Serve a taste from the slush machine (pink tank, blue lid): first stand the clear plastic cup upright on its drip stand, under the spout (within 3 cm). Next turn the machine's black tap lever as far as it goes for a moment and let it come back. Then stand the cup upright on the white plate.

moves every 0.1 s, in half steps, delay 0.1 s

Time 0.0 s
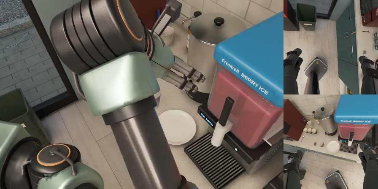C550 R507578335530573561575521438126t500425646i512574647m488574647e510591247 L326620389506590543586473544126t500575645i512426647m488426647e260584318

hold
R498494499e500494500 L500494500e500494500
R498480499e500480500 L500480500e500480500
R501462498e498464499 L498462499e501462498
R501450498e493450495 L499450497e506444490
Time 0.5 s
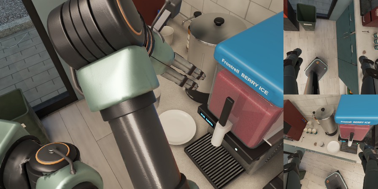C550 R507575335530573561575521438126t500425646i512574647m488574647e510589246 L326617389506590543586473544126t500575645i512426647m488426647e260582318

R498450499e493450495 L501450498e505444491
R498460499e509462505 L501460498e496466509
R500476500e513482510 L500476500e492486514
Re507496505 Le497498507
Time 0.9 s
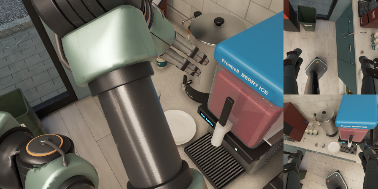C550 R507566335530573561575521438126t500425646i512574647m488574647e509579246 L326608389506590543586473544126t500575645i512426647m488426647e260572317

R499498502
hold
hold
hold
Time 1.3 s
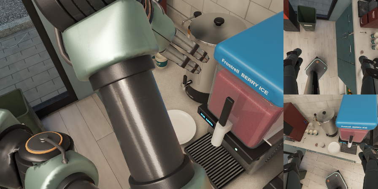C550 R507566336530573561575521438126t500425646i512574647m488574647e510578246 L326608389506590543586474544126t500575645i512426647m488426647e260571318

hold
R499502508501500503500
R498506523502498507500
R493512540502496511500
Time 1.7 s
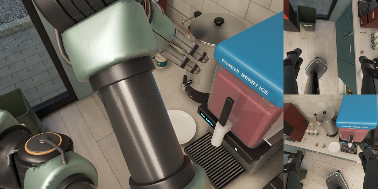C550 R507566336529573562575523438126t500425646i512574647m488574647e510578247 L326608389506590543586473544126t500575645i512426647m488426647e260571318

R489520556502494516500
R484526569504494523500
R480534578504494529500
R475542587503494536500
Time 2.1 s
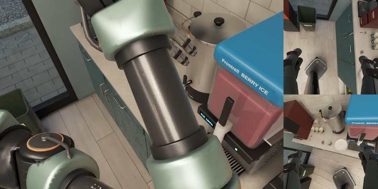C550 R504571349516575564574534441126t500425646i512574647m488574647e514577253 L326608389506590543586473544126t500575645i512426647m488426647e260571318

R468552593503494542500
R461560596503496548500
R457566595501498552500
R451572593498502559500
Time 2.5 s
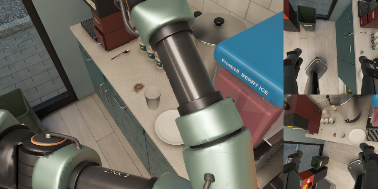C550 R496583368490576565561556444126t500425646i512574647m488574647e522581266 L326608389506590543586474544126t500575645i512426647m488426647e260571318

R448576585495504562500
R446578578493508564500e526572561
R445582571489512567500e519582557
R448582561486514570500e512586547 Le501496496
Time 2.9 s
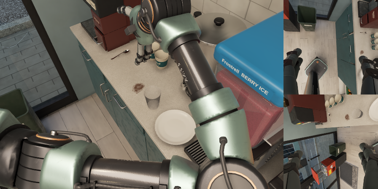C550 R485599386459567562528574439126t500425646i512574647m488574647e529593280 L326608389505590543586474544126t500575645i512426647m488426647e260572318

R454580553484516569500
R459576544483520566500
R465572534482520562500
R468568526482520557500
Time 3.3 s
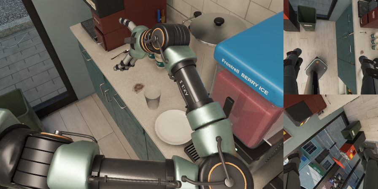C550 R475616397438549561484568429126t500425646i512574647m488574647e530612289 L326608389505590543586474544126t500575645i512426647m488426647e260572318

R475564520482520553500
R481556516482520547500
R487550510482518540500 L499498497
R491542507484514535500
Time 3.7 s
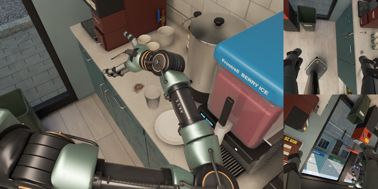C550 R470629402432533565451546426126t500425646i512574647m488574647e527626289 L326608389506590543586474544126t500575645i512426647m488426647e260572318

R494532504488512525500
R496522500493508517500
R496512499496504509500
R499504497499502504500
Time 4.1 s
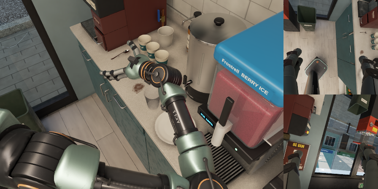C550 R469635403431526568439531427126t500425646i512574647m488574647e524634287 L326608389506590543586474544126t500575645i512426647m488426647e260571318

R499498497
hold
R499498497500500500500
R498502495499500502500t500504500i500496500m500496500
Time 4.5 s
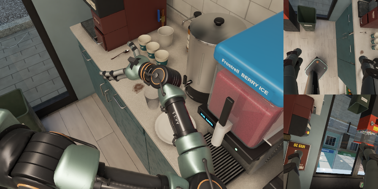C550 R469636404432526568438530427126t500425646i512574647m488574647e524635287 L326608389506590543586474544126t500575645i512426647m488426647e260571318

R492526486493502512500t500505500i500495500m500495500
R485554477485504527500
R480584462476510544500t500501500i500501500m500501500
R480602452472516556500t500507502i500495501m500495501
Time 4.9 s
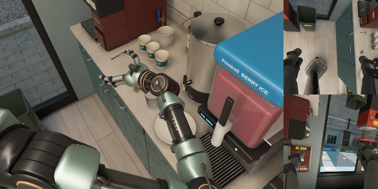C550 R467643401430521568434516427122t500430646i512569647m488569647e523636284 L326608389506590543586474544126t500575645i512426647m488426647e260571318

R487608446467524562500t500502500i500498500m500498500
R498602445465530564500t500507502i500494502m500494502
R509590448464534559500t500498499i500501499m500501499
R517584451465536557500t500505501i500495501m500495501
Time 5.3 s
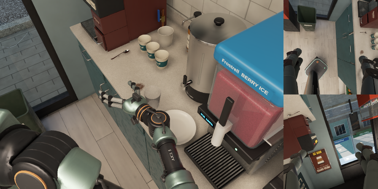C550 R466665390437509577425467442114t500435647i512566648m488566648e516642271 L326608389506590543586474544126t500575645i512426647m488426647e260571318

R521572457471536553500t500513502i500490502m500490502
R526564461472536549500t500497499i500502499m500502499
R529556464475536548500t500493498
R532552467477538549500
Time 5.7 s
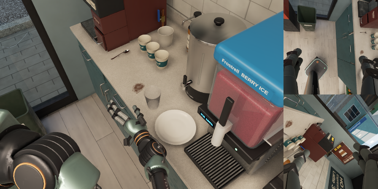C550 R471680382456507590433431473107t500438648i512562648m488562648e508646258 L326608389506590543586474544126t500575645i512426647m488426647e260571318

R535546471481538548500
R537542476486538548500
R538536480488538547500
R538530485493538547500
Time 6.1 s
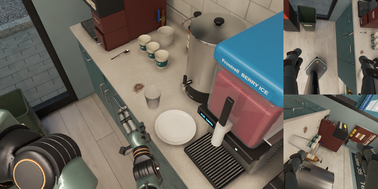C550 R479690377480508598458409498118t500432646i512567647m488567647e498649249 L326608389506590543586474544126t500575645i512426647m488426647e260571318

R541526488497538546500
R544524491499538547500
R545520496502540546500
R543518500503540546500
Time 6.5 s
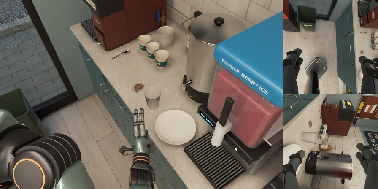C550 R488696374504508600491401508118t500432646i512567647m488567647e488654246 L326608389506590543586473544126t500575645i512426647m488426647e260571318

R542518503506540545500
R541520505510540547500
R539520509512540547500
R536520512512540547500
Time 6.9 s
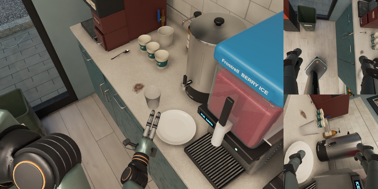C550 R497700375530508595526403501118t500432646i512567647m488567647e477662247 L326608389506590543586473544126t500575645i512426647m488426647e260571318

R531522519513540550500
R525524523513536550500
R517526528514534553500
R508528535513534554500
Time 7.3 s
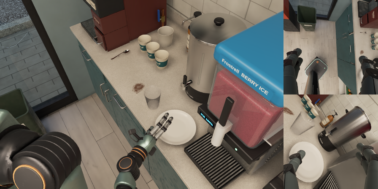C550 R504705379550515585556419481118t500432646i512567647m488567647e466670253 L326608389506590543586473544126t500575645i512426647m488426647e260571318

R496526543512530556500
R483524554514526559500
R468520565513522561500
R456516575513518561500
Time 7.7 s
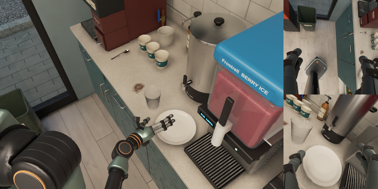C550 R502710389558530576577450461118t500432646i512567647m488567647e455678266 L326608389506590543586473544126t500575645i512426647m488426647e260571318

R441504585513510561500
R434494586514504557500
R442488572512500546500
R456488554509498533500
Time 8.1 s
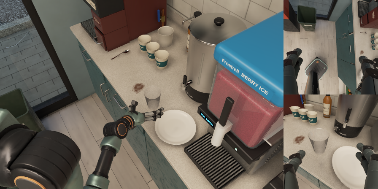C550 R489711407547546575587489452118t500432646i512567647m488567647e445682283 L326608389506590543586473544126t500575645i512426647m488426647e260571318

R477490525504498517500
hold
hold
hold
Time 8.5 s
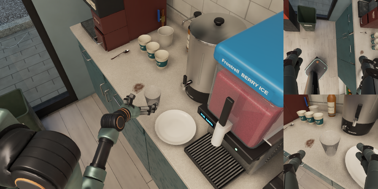C550 R484710413542548577588500453118t500432646i512567647m488567647e442683290 L326608389506590543586473544126t500575645i512426647m488426647e260571318

hold
hold
hold
R503498497
R504498495
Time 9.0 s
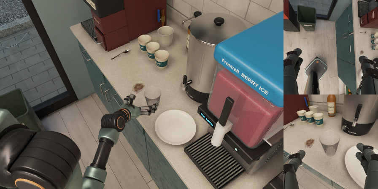C550 R484710413542548577588500453118t500432646i512567647m488567647e443683290 L326608389506590543586473544126t500575645i512426647m488426647e260571318

hold
hold
hold
R507518509t500506500i500495500m500495500
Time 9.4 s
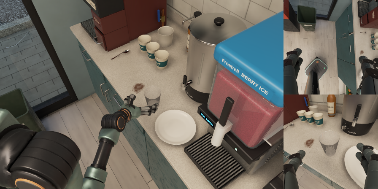C550 R485710412542548577588500453118t500432646i512567647m488567647e443683290 L326608389506590543586473544126t500575645i512426647m488426647e260571318

R515538523502498501500
R522558537502496501500i500495500m500495500
R526568542499494502500t500502500i500496500m500496500
R528564545t500501500i500496500m500496500
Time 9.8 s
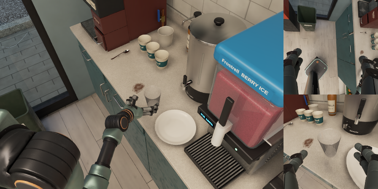C550 R487717417541548578589500454108t500437646i512562647m488562647e447683294 L325608389506590543586473544126t500575645i512426647m488426647e260571318

R526550542t500502500i500495500m500495500
R522538537500498500500t500503500i500495500m500495500
R517528532t500504500i500495500m500495500
R516520530i500495500m500495500
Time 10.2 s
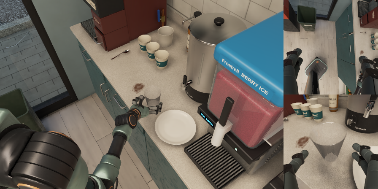C550 R492729426539549579590500456100t500439646i512557647m488557647e453683304 L326608390506590543586474544126t500575645i512426647m488426647e260571318

R517518528t500503500i500495500m500495500
R516518525t500503500i500495500m500495500
R513514522t500504500i500495500m500495500
R508508514t500504500i500495500m500495500
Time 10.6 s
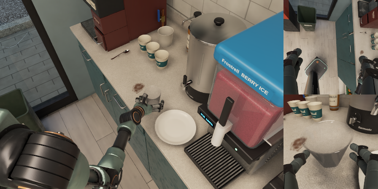C550 R495733433538548579590500456091t500443646i512551647m488551647e456681313 L326608389506590543586473544126t500575645i512426647m488426647e260571318

Rt500504500i500495500m500495500
Rt500504500i500495500m500495500
Rt500504500i500495500m500495500
Rt500505500i500495500m500495500
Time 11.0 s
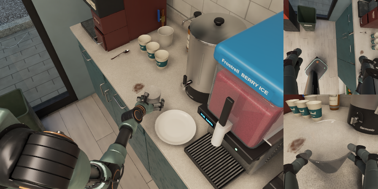C550 R496735435538549579590500456081t500448646i512545647m488545647e457680315 L326608389506590543586474544126t500575645i512426647m488426647e260571318

Rt500505500i500495500m500495500
Rt500504500i500495500m500495500
Rt500499500i500499500m500495500
Rm500495500
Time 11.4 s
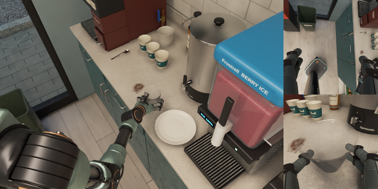C550 R496735435538549579590500456071t500452646i512541647m488540647e457680315 L326608389506590543586473544126t500575645i512426647m488426647e260571318

Rm500495500
Rt500502500m500499500
Rt500506500i500497500m500498500
Rt500510499i500494499m500496499
Rt500511499i500493499m500493499
Rt500509500
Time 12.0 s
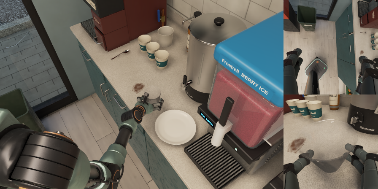C550 R496735435538549579590500456068t500454645i512540646m488537647e457680315 L326608389506590543586473544126t500575645i512426647m488426647e260571318

Rt500509500i500492500m500491499
Rt500509500
hold
R501496496
R503486493502502501500
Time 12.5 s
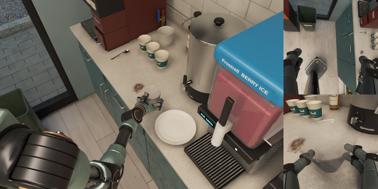C550 R496735435538549579590500456066t500455645i512538647m488536647e457680315 L326608389506590543586473544126t500575645i512426647m488426647e260571318

R507474488502504501500
R512456475500510500500
R517444457500514500500
R522442438500516500500
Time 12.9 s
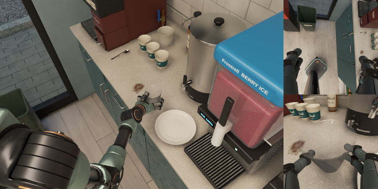C550 R497730432541548577588500453065t500455645i512538647m488535647e457681312 L326608389506590543586474544126t500575645i512426647m488426647e260571318

R530452424501518498500
R537468409501520498500
R540482402500522500500
R542494398500522500500
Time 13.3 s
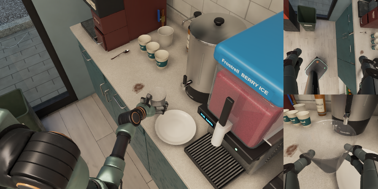C550 R503720417550548572582500442065t500455645i512538647m488535647e457683298 L326608389506590543586473544126t500575645i512426647m488426647e260571318

R539498399502520501500
R540502397501520498500
R540500397501520498500
R540500396500520500500
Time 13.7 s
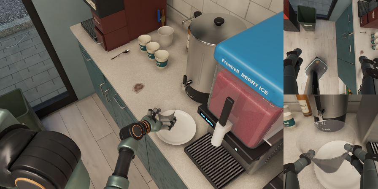C550 R512720396560548564572500431065t500455645i512538647m488535647e462681281 L326608389506590543586473544126t500575645i512426647m488426647e260571318

R542500396500520500500
R542502396500522500500
R543502399500522500500
R547502402500522500500
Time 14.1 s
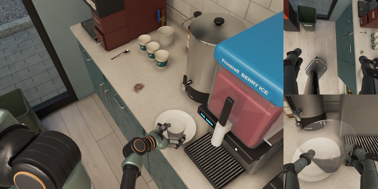C550 R521720375569548554562501421065t500455645i512538647m488535647e470675266 L326608389506590543586473544126t500575645i512426647m488426647e260571318

R553502409500524500500
R562502428500524500500
R574502443500526500500
R582502465500526500500
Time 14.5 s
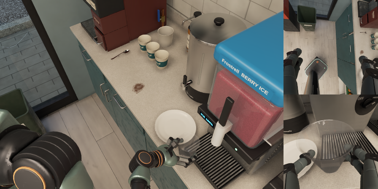C550 R532721356576548543548501412065t500455645i512538647m488535647e482666256 L326608389506590543586473544126t500575645i512426647m488426647e260571318

R582504482498526499500
R572508496498522499500
R556514500500516500500
R534518500500510500500
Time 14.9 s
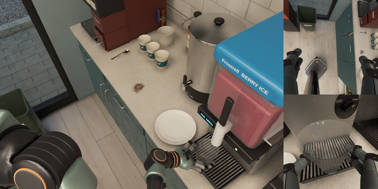C550 R549722351583548529533500405065t500455645i512538647m488535647e491664261 L326608389506590543586473544126t500575645i512426647m488426647e260571318

R515514499
R504508500500502500500
hold
hold
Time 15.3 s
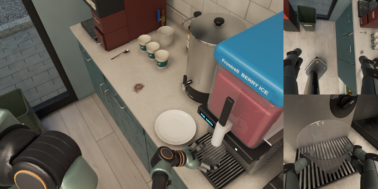C550 R554725351584549525528500404065t500455645i512538647m488535647e491666265 L326608389506590543586474544126t500575645i512426647m488426647e260571318

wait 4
R498498499
hold
hold
hold
R499500497
R499504497
R501508498
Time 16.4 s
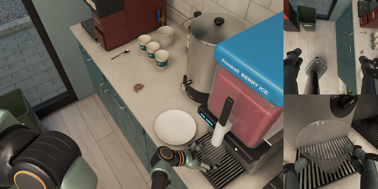C550 R554725351584549525528500404065t500455645i512538647m488535647e491666265 L326608389506590543586474544126t500575645i512426647m488426647e260571318

R501510498
R501512498
R501510498
R501498498
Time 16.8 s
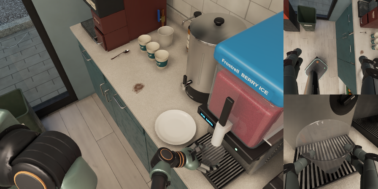C550 R554727352584548525528500404065t500455645i512538647m488535647e490667266 L326608389506590543586474544126t500575645i512426647m488426647e260571318

R499498497500500500500
hold
hold
R501498498
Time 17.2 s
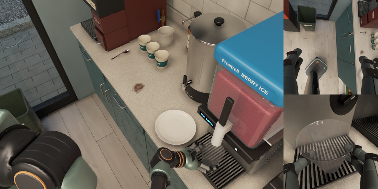C550 R554727352584548525528500404065t500455645i512538647m488535647e489667266 L326608389506590543586474544126t500575645i512426647m488426647e260571318

hold
Ri500494499m500493499
Rt500504500i500497500m500497500
Rt500499500i500501500m500501500
Rt500498500i500502500m500502500
Rt500497500i500503500m500503500
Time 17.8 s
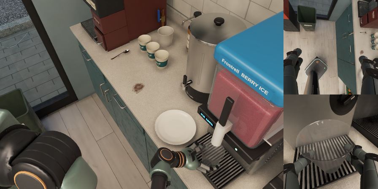C550 R554727351584548525528500404067t500454645i512539647m488536647e490667266 L326608389506590543586474544126t500575645i512426647m488426647e260571318

Rt500497500i500504500m500504500
Rt500492500i500511500m500513500
Ri500511500m500514500
Rt500497500
hold
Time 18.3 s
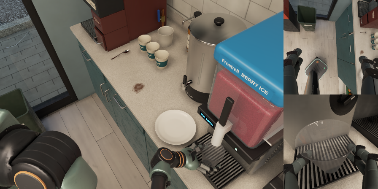C550 R554727351584548525528500404084t500446646i512548647m488547647e490667266 L326608389506590543586474544126t500575645i512426647m488426647e260571318

hold
R485494494
R462488487
R436482482
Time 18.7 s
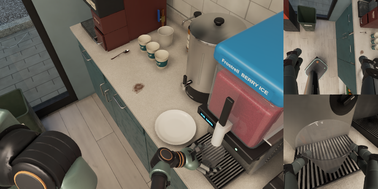C550 R553727351584548525528500404088t500447645i512552647m488552647e489667265 L326608389506590543586474544126t500575645i512426647m488426647e260571318

R417474476
R415458476500502494500
R426438480502504488500
R449418489504508480500
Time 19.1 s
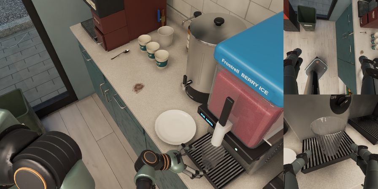C550 R538721347585547524528500404088t500447645i512552647m488552647e481668258 L326608389506590543586474544126t500575645i512426647m488426647e260571318

R477402498506510474500
R494392504506512468500
R502392507506510468500
R502388507505508465500
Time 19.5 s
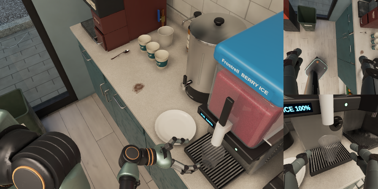C550 R531702346593531520521499402088t500447645i512552647m488552647e472670256 L326608389506590543586473544126t500575645i512426647m488426647e260571318

R500388506505506465500
R497390507505506465500
R495390509505504465500
R495394509503502465500
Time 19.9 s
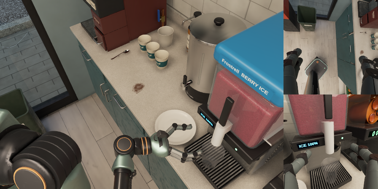C550 R531678347598508516516498401088t500447645i512552647m488552647e470672259 L326608389506590543586474544126t500575645i512426647m488426647e260571318

R493398508503502465500
R495414507503500471500
R496438505504500480500
R499464502502500488500
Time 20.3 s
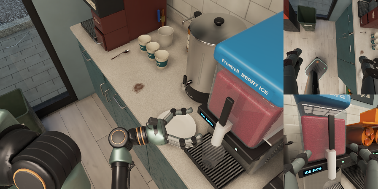C550 R529657349598485515514497401088t500447645i512552647m488552647e471673262 L326608389506590543586473544126t500575645i512426647m488426647e260571318

R500484500
R501496498
hold
hold
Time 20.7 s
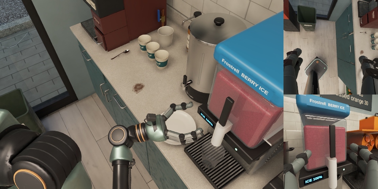C550 R529652350597479514514497401088t500447645i512552647m488552647e472673262 L326608389506590543586473544126t500575645i512426647m488426647e260571318

hold
hold
R501502498
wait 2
R505496498t500503500
R522488500500502500500t500512500i500492500m500491500
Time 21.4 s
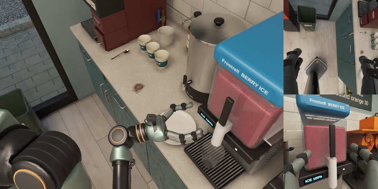C550 R529652350597479515514497401088t500447645i512552647m488552647e472673262 L326608389506590543586473544126t500575645i512426647m488426647e260571318

R542478501500504500500t500513500i500489500m500489500
R557472503500506500500i500489500m500489500
R563468503500508500500i500489500m500488500
R561470502500508500500t500503500i500488500m500488500
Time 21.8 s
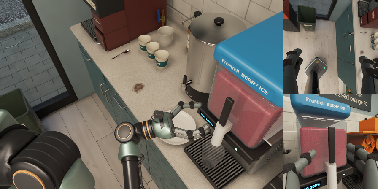C550 R536648350597479512512497401067t500459646i512543647m488543647e488667264 L326608389506590543586473544126t500575645i512426647m488426647e260571318

R555472502500506500500t500505500i500488500m500488500
R544474502t500511500i500495500m500495500
R536476501t500503500
R530482499t500507499i500493499m500494499
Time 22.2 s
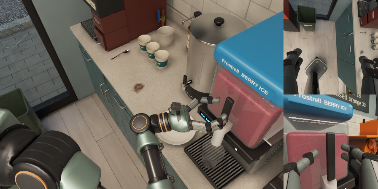C550 R548643351597479508508497400049t500464646i512531647m488530647e507653268 L326608389506590543586474544126t500575645i512426647m488426647e260571318

R526486499t500503500i500497500m500497500
R515490499t500508499i500494499m500495499
Rt500515496i500489497m500489497
Rt500500501i500501500m500501500
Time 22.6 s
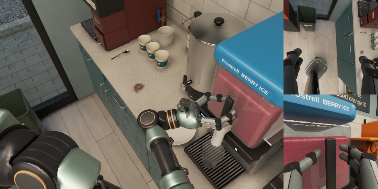C550 R554640352597479508508497400039t500471645i512527647m488527647e516642270 L326608389506590543586473544126t500575645i512426647m488426647e260571318

Rt500496501
hold
hold
hold
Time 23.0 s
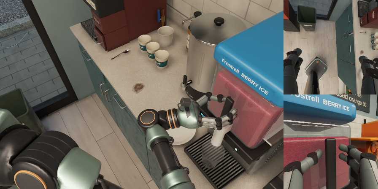C550 R554640352597479508508497400037t500473645i512527647m488527646e516642270 L326608389506590543586474544126t500575645i512426647m488426647e260571318

R497498497t500498500
hold
R499498497
hold
hold
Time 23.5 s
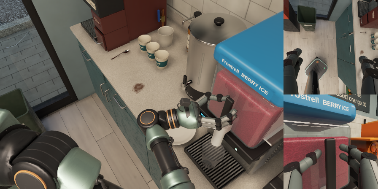C550 R554640351597479508508497400040t500470645i512527647m488528646e516642270 L326608389506590543586474544126t500575645i512426647m488426647e260571318

R501498498t500504500i500495500m500495500
R503496499
R504496500500502500500t500504500i500495500
R504500500t500504500i500495500m500495500
Rt500504500i500495500m500495500
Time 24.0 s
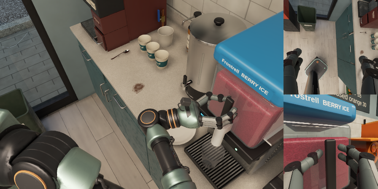C550 R554639352597479508507497400032t500474645i512523647m488523646e517641271 L326608389506590543586474544126t500575645i512426647m488426647e260571318

Rt500504501i500495500
Rt500504500i500495500m500495500
R501498498t500504500i500495500m500495500
Rt500505500i500495500m500495500
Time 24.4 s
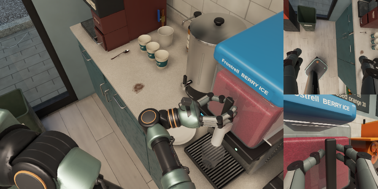C550 R555640352597479507507497400022t500479645i512518647m488518646e516642271 L326608389506590543586474544126t500575645i512426647m488426647e260571318

R499498497502500501500i500500499m500495500
R490498492504500495500t500504500i500501499m500495500
R482500486507500488500t500499500m500495500
R473502481510500487500t500504498i500496499m500497499
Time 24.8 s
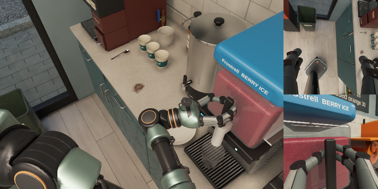C550 R554640351597478507507498400015t500483646i512517647m488513647e516643270 L326608389506590543586474544126t500575645i512426647m488426647e260571318

R466506476510500487500t500514494i500489497m500491496
R467508474508500486500t500523489i500483493m500485492
R471510476507500488500t500524488i500482492m500483491
R478512481505500491500t500522489
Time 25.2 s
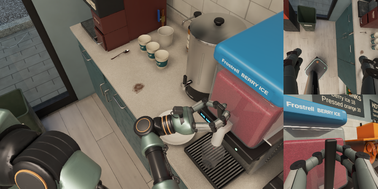C550 R549641347595468505507504400011t500485644i512514646m488511646e508652266 L326608389506590543586474544126t500575645i512426647m488426647e260571318

R482512485503500493500t500520490i500483493
R485508488502498494500t500511495m500485493
R487506489501500496500t500508498i500490497
R487508490501500498500t500509497m500486494
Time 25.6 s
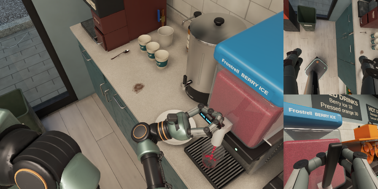C550 R546642345593463504508507401000t500496639i512506643m488506644e502656264 L326608389505590543586474544126t500575645i512426647m488426647e260571318

R488506491i500490496
Rt500513493i500489495m500488494
hold
hold
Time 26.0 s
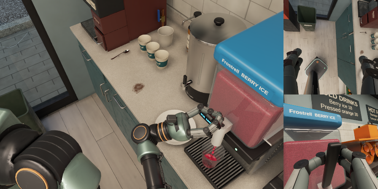C550 R545643345592461504508508401000t500495641i512506644m488506645e502657264 L326608389505590543586474544126t500575645i512426647m488426647e260571318

hold
hold
hold
hold
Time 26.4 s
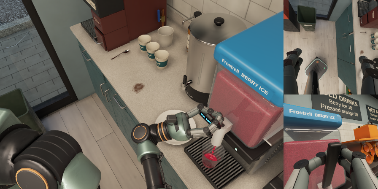C550 R545642345592461504508508401000t500495641i512506644m488506645e502657264 L327608389505590543586474544126t500575645i512426647m488426647e260571318

R504496501495500507500t500509496i500492497m500491496
R519488512492500514500t500503499i500498499m500497499
R530484522489500517500t500498500i500501500m500501500
R537486527488500519500t500497501i500502500m500502500
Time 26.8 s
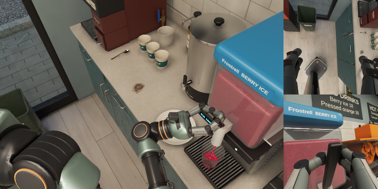C550 R547641346594466505508505400000t500495641i512507645m488506645e506653265 L326608389506590543586473544126t500575645i512426647m488426647e260571318

R531490525489500517500t500496501i500502500m500503500
R519496516490500513500t500495501i500504500m500505500
R505496508495500509500t500483503i500515500m500518501
R496498500t500481503i500520500m500520501
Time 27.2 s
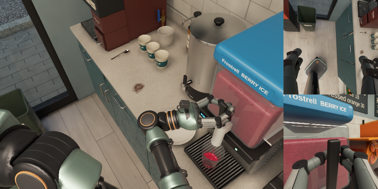C550 R554640351597477507507499400003t500491642i512512646m488510645e515644270 L327608389505590543586474544126t500575645i512426647m488426647e260570317

R480502496t500484503i500520499m500515501
R466510493t500490501i500510500
R457518494500498500500t500495501i500501501
R457522494i500497501
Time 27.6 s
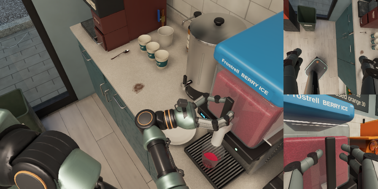C550 R551641351598479507507498400041t500472645i512532646m488528646e511649270 L326608389506590543586474544126t500575645i512426647m488426647e260571317

R464516494498498499500
R474510496500498500500i500498500
R486506499500498500500
hold
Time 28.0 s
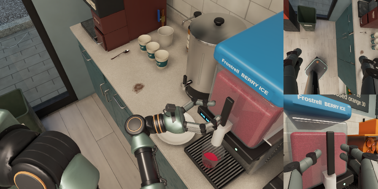C550 R543645350597479509509498400042t500470646i512530647m488528646e499660267 L326608389506590543586474544126t500575645i512426647m488426647e260571317

hold
hold
hold
R479510494500498500500t500496500i500504500m500505500
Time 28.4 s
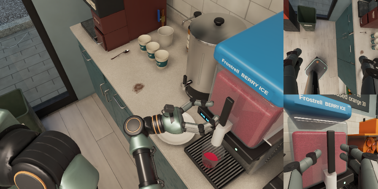C550 R543645351597479509509498400042t500470646i512529647m488528646e498661267 L326608389506590543586474544126t500575645i512426647m488426647e260571318

R456526492499494502500t500487500i500512500m500513500
R444548489499492508500t500480500i500520500m500521500
R449564489501494515500t500475500i500525500m500526500
R468584488499496525500t500473500i500524500m500523500
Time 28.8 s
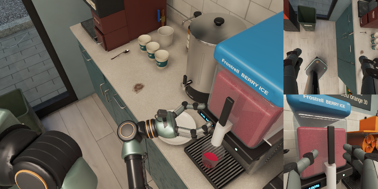C550 R536651350598482513512497401063t500459646i512539647m488539647e485668263 L326608389505590543586474544126t500575645i512426647m488426647e260571318

R490596487497496531500t500483500i500519500m500519500
R502602488494496536500t500489499i500512499
R506602490496496537500t500495499
R506602490496494539500
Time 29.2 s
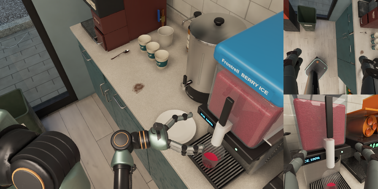C550 R531670347599502515515498401113t500434646i512565647m488565647e474671259 L325608389506590543586473544126t500575645i512426647m488426647e260571318

R502602490496492537500i500501500m500501500
R498602489494492536500t500499500
R497600490494492536500t500501500
R497594492493490536500t500501500
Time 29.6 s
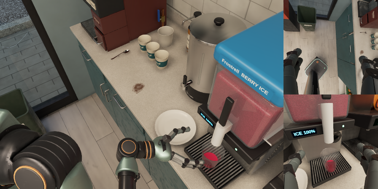C550 R532692346594528520521499402119t500431645i512567647m488567647e477668255 L326608389506590543586474544126t500575645i512426647m488426647e260571318

R498588493494488532500
R498568493494490526500
R500548496495494518500
R498522499
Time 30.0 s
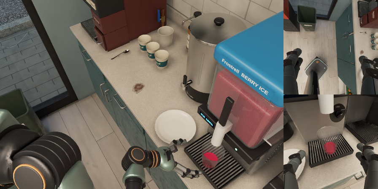C550 R531711344584549524527500404118t500432645i512567647m488567647e482664253 L326608389506590543586473544126t500575645i512426647m488426647e260571318

R498506499
hold
hold
R501498498499500502500
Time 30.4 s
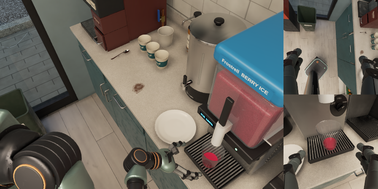C550 R531714344582552524528500404118t500432645i512567647m488567647e483664253 L326608389506590543586473544126t500575645i512426647m488426647e260571318

hold
R512506502t500505500i500495500m500496500
R531518510
R550530515i500495500m500496500
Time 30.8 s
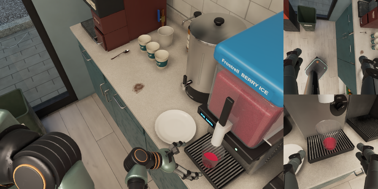C550 R531715344581553524528500404116t500433645i512566647m488566647e484663253 L326608389506590543586473544126t500575645i512426647m488426647e260571318

R562538518t500502500i500495500m500496500
R562540518t500502500i500495500m500496500
R556532517t500502500i500495500m500496500
R544526513t500503500i500495500m500496500
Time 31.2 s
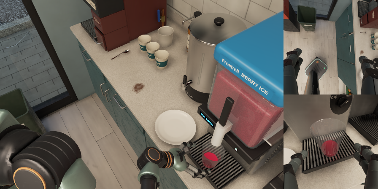C550 R543722348582553524528500404105t500438645i512559647m488561647e489664260 L326608389506590543586473544126t500575645i512426647m488426647e260571318

R535522509t500503500i500495500m500496500
R532518506t500503500i500495500m500496500
R529514507t500503500i500495500m500496500
R522512504t500504500i500495500m500496500
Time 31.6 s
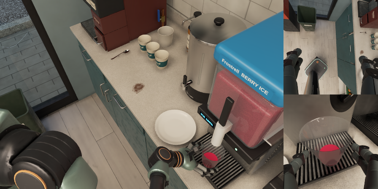C550 R551727351581553524528500404097t500441645i512554647m488556647e491666265 L326608389506590543586474544126t500575645i512426647m488426647e260571318

Rt500504500i500495500m500496500
Rt500504500i500495500m500496500
Rt500504500i500495500m500496500
Rt500504500i500495500m500496500
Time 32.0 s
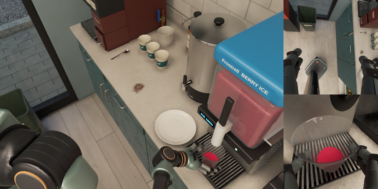C550 R554729352581553524528500404087t500446645i512548647m488552647e491666266 L326608389506590543586474544126t500575645i512426647m488426647e260571318

Rt500504500i500495500m500496500
Rt500504500i500495500m500496500
Rt500504500i500495500m500496500
Rt500504500i500495500m500495500
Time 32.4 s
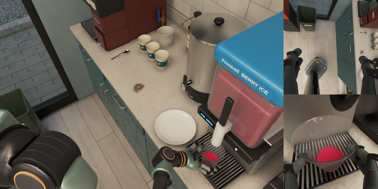C550 R554729352581553524528500404078t500450645i512542647m488547647e491666266 L326608389506590543586473544126t500575645i512426647m488426647e260571318

Rt500504500i500495500m500495500
Rt500504500i500495500m500495500
Rt500499500i500501500m500495500
Ri500501500m500495500
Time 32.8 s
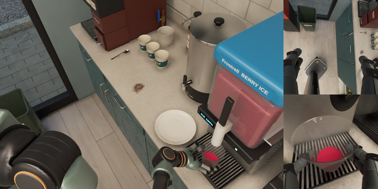C550 R554729352581553524528500404070t500453645i512539647m488542647e491666266 L326608389506590543586474544126t500575645i512426647m488426647e260571318

Rm500495500
Rm500495500
Rm500495500
Rt500502500m500499500
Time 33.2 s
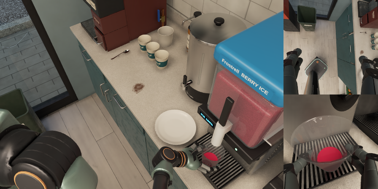C550 R554729351581553524528500404069t500452645i512540647m488537647e491666266 L326608389506590543586474544126t500575645i512426647m488426647e260571318

Rt500506500i500497500m500498499
Rt500510500i500494499m500496499
Rt500510500i500493499m500493499
Rm500492499
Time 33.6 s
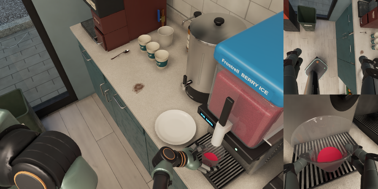C550 R554729352581553524528500404067t500454645i512539647m488536647e491666266 L326608389506590543586474544126t500575645i512426647m488426647e260571318

R500496500t500509499i500492499m500490498
R498492499
R494488500500498500500m500491499
R487486501500496500500m500492499
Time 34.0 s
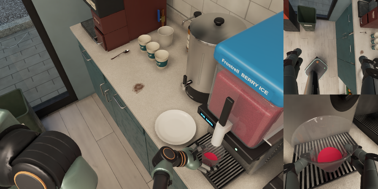C550 R554728352581553524528500404064t500456645i512537646m488535646e491666266 L326608389506590543586474544126t500575645i512426647m488426647e260571318

R481484505502492501500
R474482511502490501500
R466482517500488500500
R459484523500484500500
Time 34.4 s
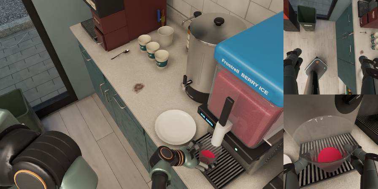C550 R551725353580553528533500406063t500456645i512537646m488535646e492664264 L326608389506590543586474544126t500575645i512426647m488426647e260571318

R454484531500482500500
R451482539500478500500
R448484546500476500500
R447488553500476500500
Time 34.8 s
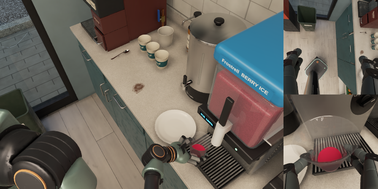C550 R541722360576553538545500411063t500456645i512537646m488535646e488666263 L326608389506590543586474544126t500575645i512426647m488426647e260571318

R449492564502476501500
R454496570502476501500
R462502569500478500500
R468504571500482500500
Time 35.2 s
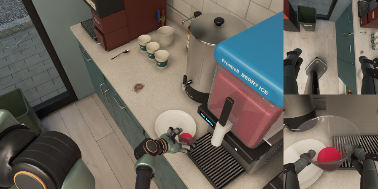C550 R530721373568553551559500420063t500456645i512537646m488535646e481672266 L326608389506590543586474544126t500575645i512426647m488426647e260571318

R475508565500484500500
R481512561502486501500
R486516553502490501500
R491516546500492500500
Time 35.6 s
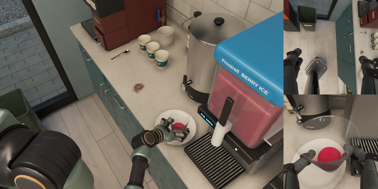C550 R524723387562553558569500427063t500456645i512537646m488535646e475677276 L326608389506590543586474544126t500575645i512426647m488426647e260571318

R494516538500494500500
R497516529500496500500
R499514519500496500500
R499514513
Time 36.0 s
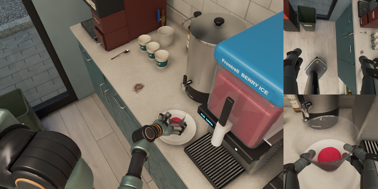C550 R523727396559553561572500430063t500456645i512537646m488535646e471680284 L326608389506590543586474544126t500575645i512426647m488426647e260571318

R500512506
R500508500
R501504498
hold
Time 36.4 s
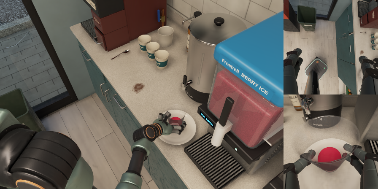C550 R522729399558553562573500431063t500456645i512537646m488535646e470680287 L326608389506590543586474544126t500575645i512426647m488426647e260571318

hold
hold
hold
hold
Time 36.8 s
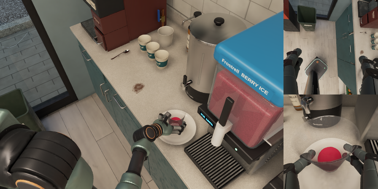C550 R522730399558553562573500431063t500456645i512537646m488535646e470680287 L326608389506590543586474544126t500575645i512426647m488426647e260571318

hold
hold
R501500496
R501504496
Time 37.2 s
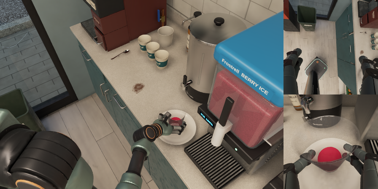C550 R523730399558553562573500431063t500456645i512537646m488535646e470680287 L326608389506590543586474544126t500575645i512426647m488426647e260571318

R501508498
R499510497
R499510497
R499510497
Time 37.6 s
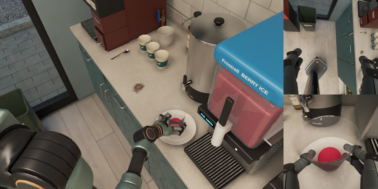C550 R523732398558553562573500431063t500456645i512537646m488535646e470680288 L326608389506590543586474544126t500575645i512426647m488426647e260571318

R501510498
R501510496
R500510496
R499510497
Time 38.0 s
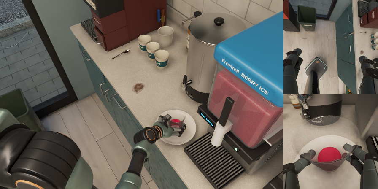C550 R523734398558553562573500431063t500456645i512537646m488535646e470681288 L326608389506590543586474544126t500575645i512426647m488426647e260571318

R499506497
R500498496
hold
hold
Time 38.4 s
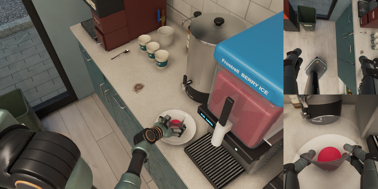C550 R522735398558553562573500431063t500456645i512537646m488535646e469681289 L326608389506590543586473544126t500575645i512426647m488426647e260571318

hold
R501498498
hold
Rt500506500i500496500m500495500
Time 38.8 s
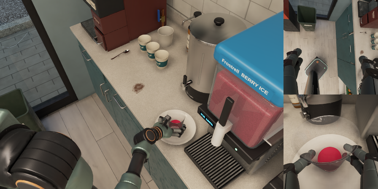C550 R523735398558553562573500431063t500456645i512537646m488535646e469681288 L326608389506590543586474544126t500575645i512426647m488426647e260571318

Rt500502500i500499500m500498500
Rt500499500i500501500m500501500
Rt500498500i500502500m500502500
Rt500497500i500503500m500503500
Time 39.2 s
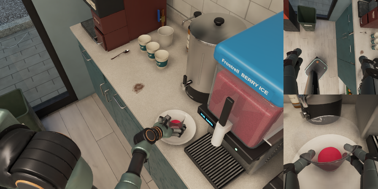C550 R523735398558553562573500431065t500455645i512538646m488535647e469681288 L326608389506590543586473544126t500575645i512426647m488426647e260571318

Rt500496500i500505500m500505500
Rt500487500i500514500m500517500
Rt500486500i500518500m500520500
Rt500491500
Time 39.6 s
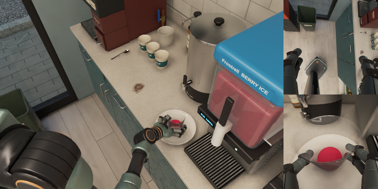C550 R523735398558553562573500431077t500449645i512544647m488542647e469681288 L326608389506590543586474544126t500575645i512426647m488426647e260571318

hold
hold
Rt500501500
hold
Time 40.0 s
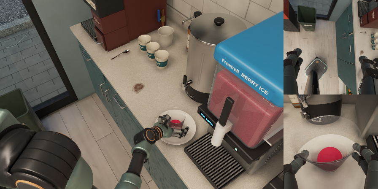C550 R523735398558553562573500431100t500441645i512558646m488557647e469681288 L326608389506590543586474544126t500575645i512426647m488426647e260571318

hold
R498496495
R486490482
R470480467
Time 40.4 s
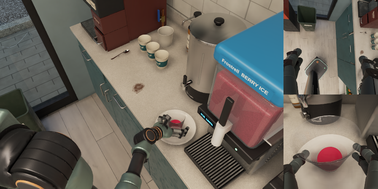C550 R522735398558553562573500431100t500441645i512558646m488558647e469681288 L326608389506590543586474544126t500575645i512426647m488426647e260571318

R457472456
R449464448
R447456443
R447448443
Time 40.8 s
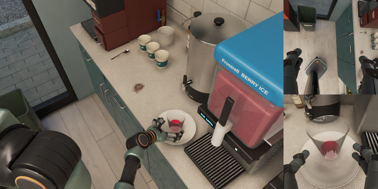C550 R514730390558553562573500431100t500441645i512558646m488558647e465680278 L326608389506590543586474544126t500575645i512426647m488426647e260571318

R445440442
R446436445
R452438447
R458444454
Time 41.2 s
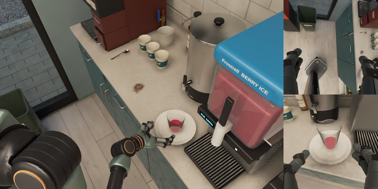C550 R503718378558553562573500431100t500441645i512558646m488558647e457677264 L326608389506590543586474544126t500575645i512426647m488426647e260571318

R468458466
R479472477
hold
R499496497
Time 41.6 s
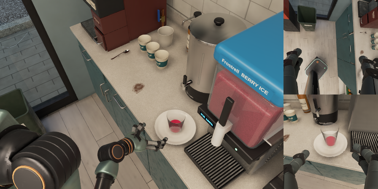C550 R496709370558553562573500431100t500441645i512558646m488558647e449674256 L325608389506590543586473544126t500575645i512426647m488426647e260571318

hold
hold
hold
hold
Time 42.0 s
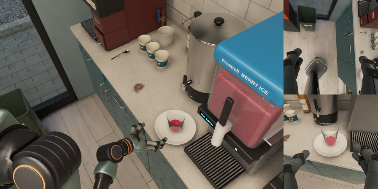C550 R496708370558553562573500431100t500441645i512558646m488558647e449673256 L326608389506590543586473544126t500575645i512426647m488426647e260571318

hold
R502502501
hold
hold
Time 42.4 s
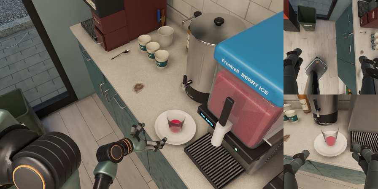C550 R496708370558553562573500431100t500441645i512558646m488558647e449673256 L326608389506590543586473544126t500575645i512426647m488426647e260571318

R501498498
hold
hold
hold
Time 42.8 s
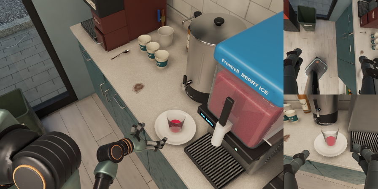C550 R496708370558553562573500431100t500441645i512558646m488558647e449673256 L326608389506590543586473544126t500575645i512426647m488426647e260571318

hold
hold
hold
hold
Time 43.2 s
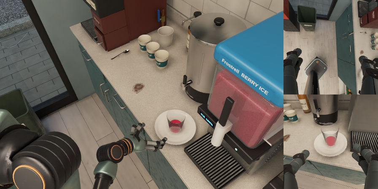C550 R496708370558553562573500431100t500441645i512558646m488558647e449673256 L326608389506590543586473544126t500575645i512426647m488426647e260571318

hold
hold
hold
hold
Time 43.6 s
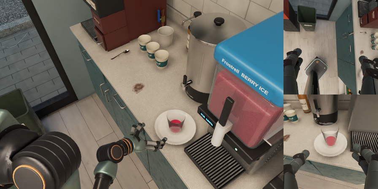C550 R496708370558553562573500431100t500441645i512558646m488558647e449673256 L326608389506590543586473544126t500575645i512426647m488426647e260571318

hold
hold
hold
hold
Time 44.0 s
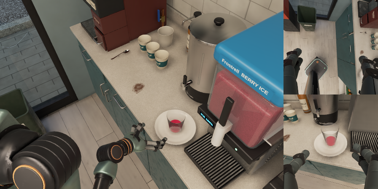C550 R496708370558553562573500431100t500441645i512558646m488558647e449673256 L326608389506590543586473544126t500575645i512426647m488426647e260571318

done
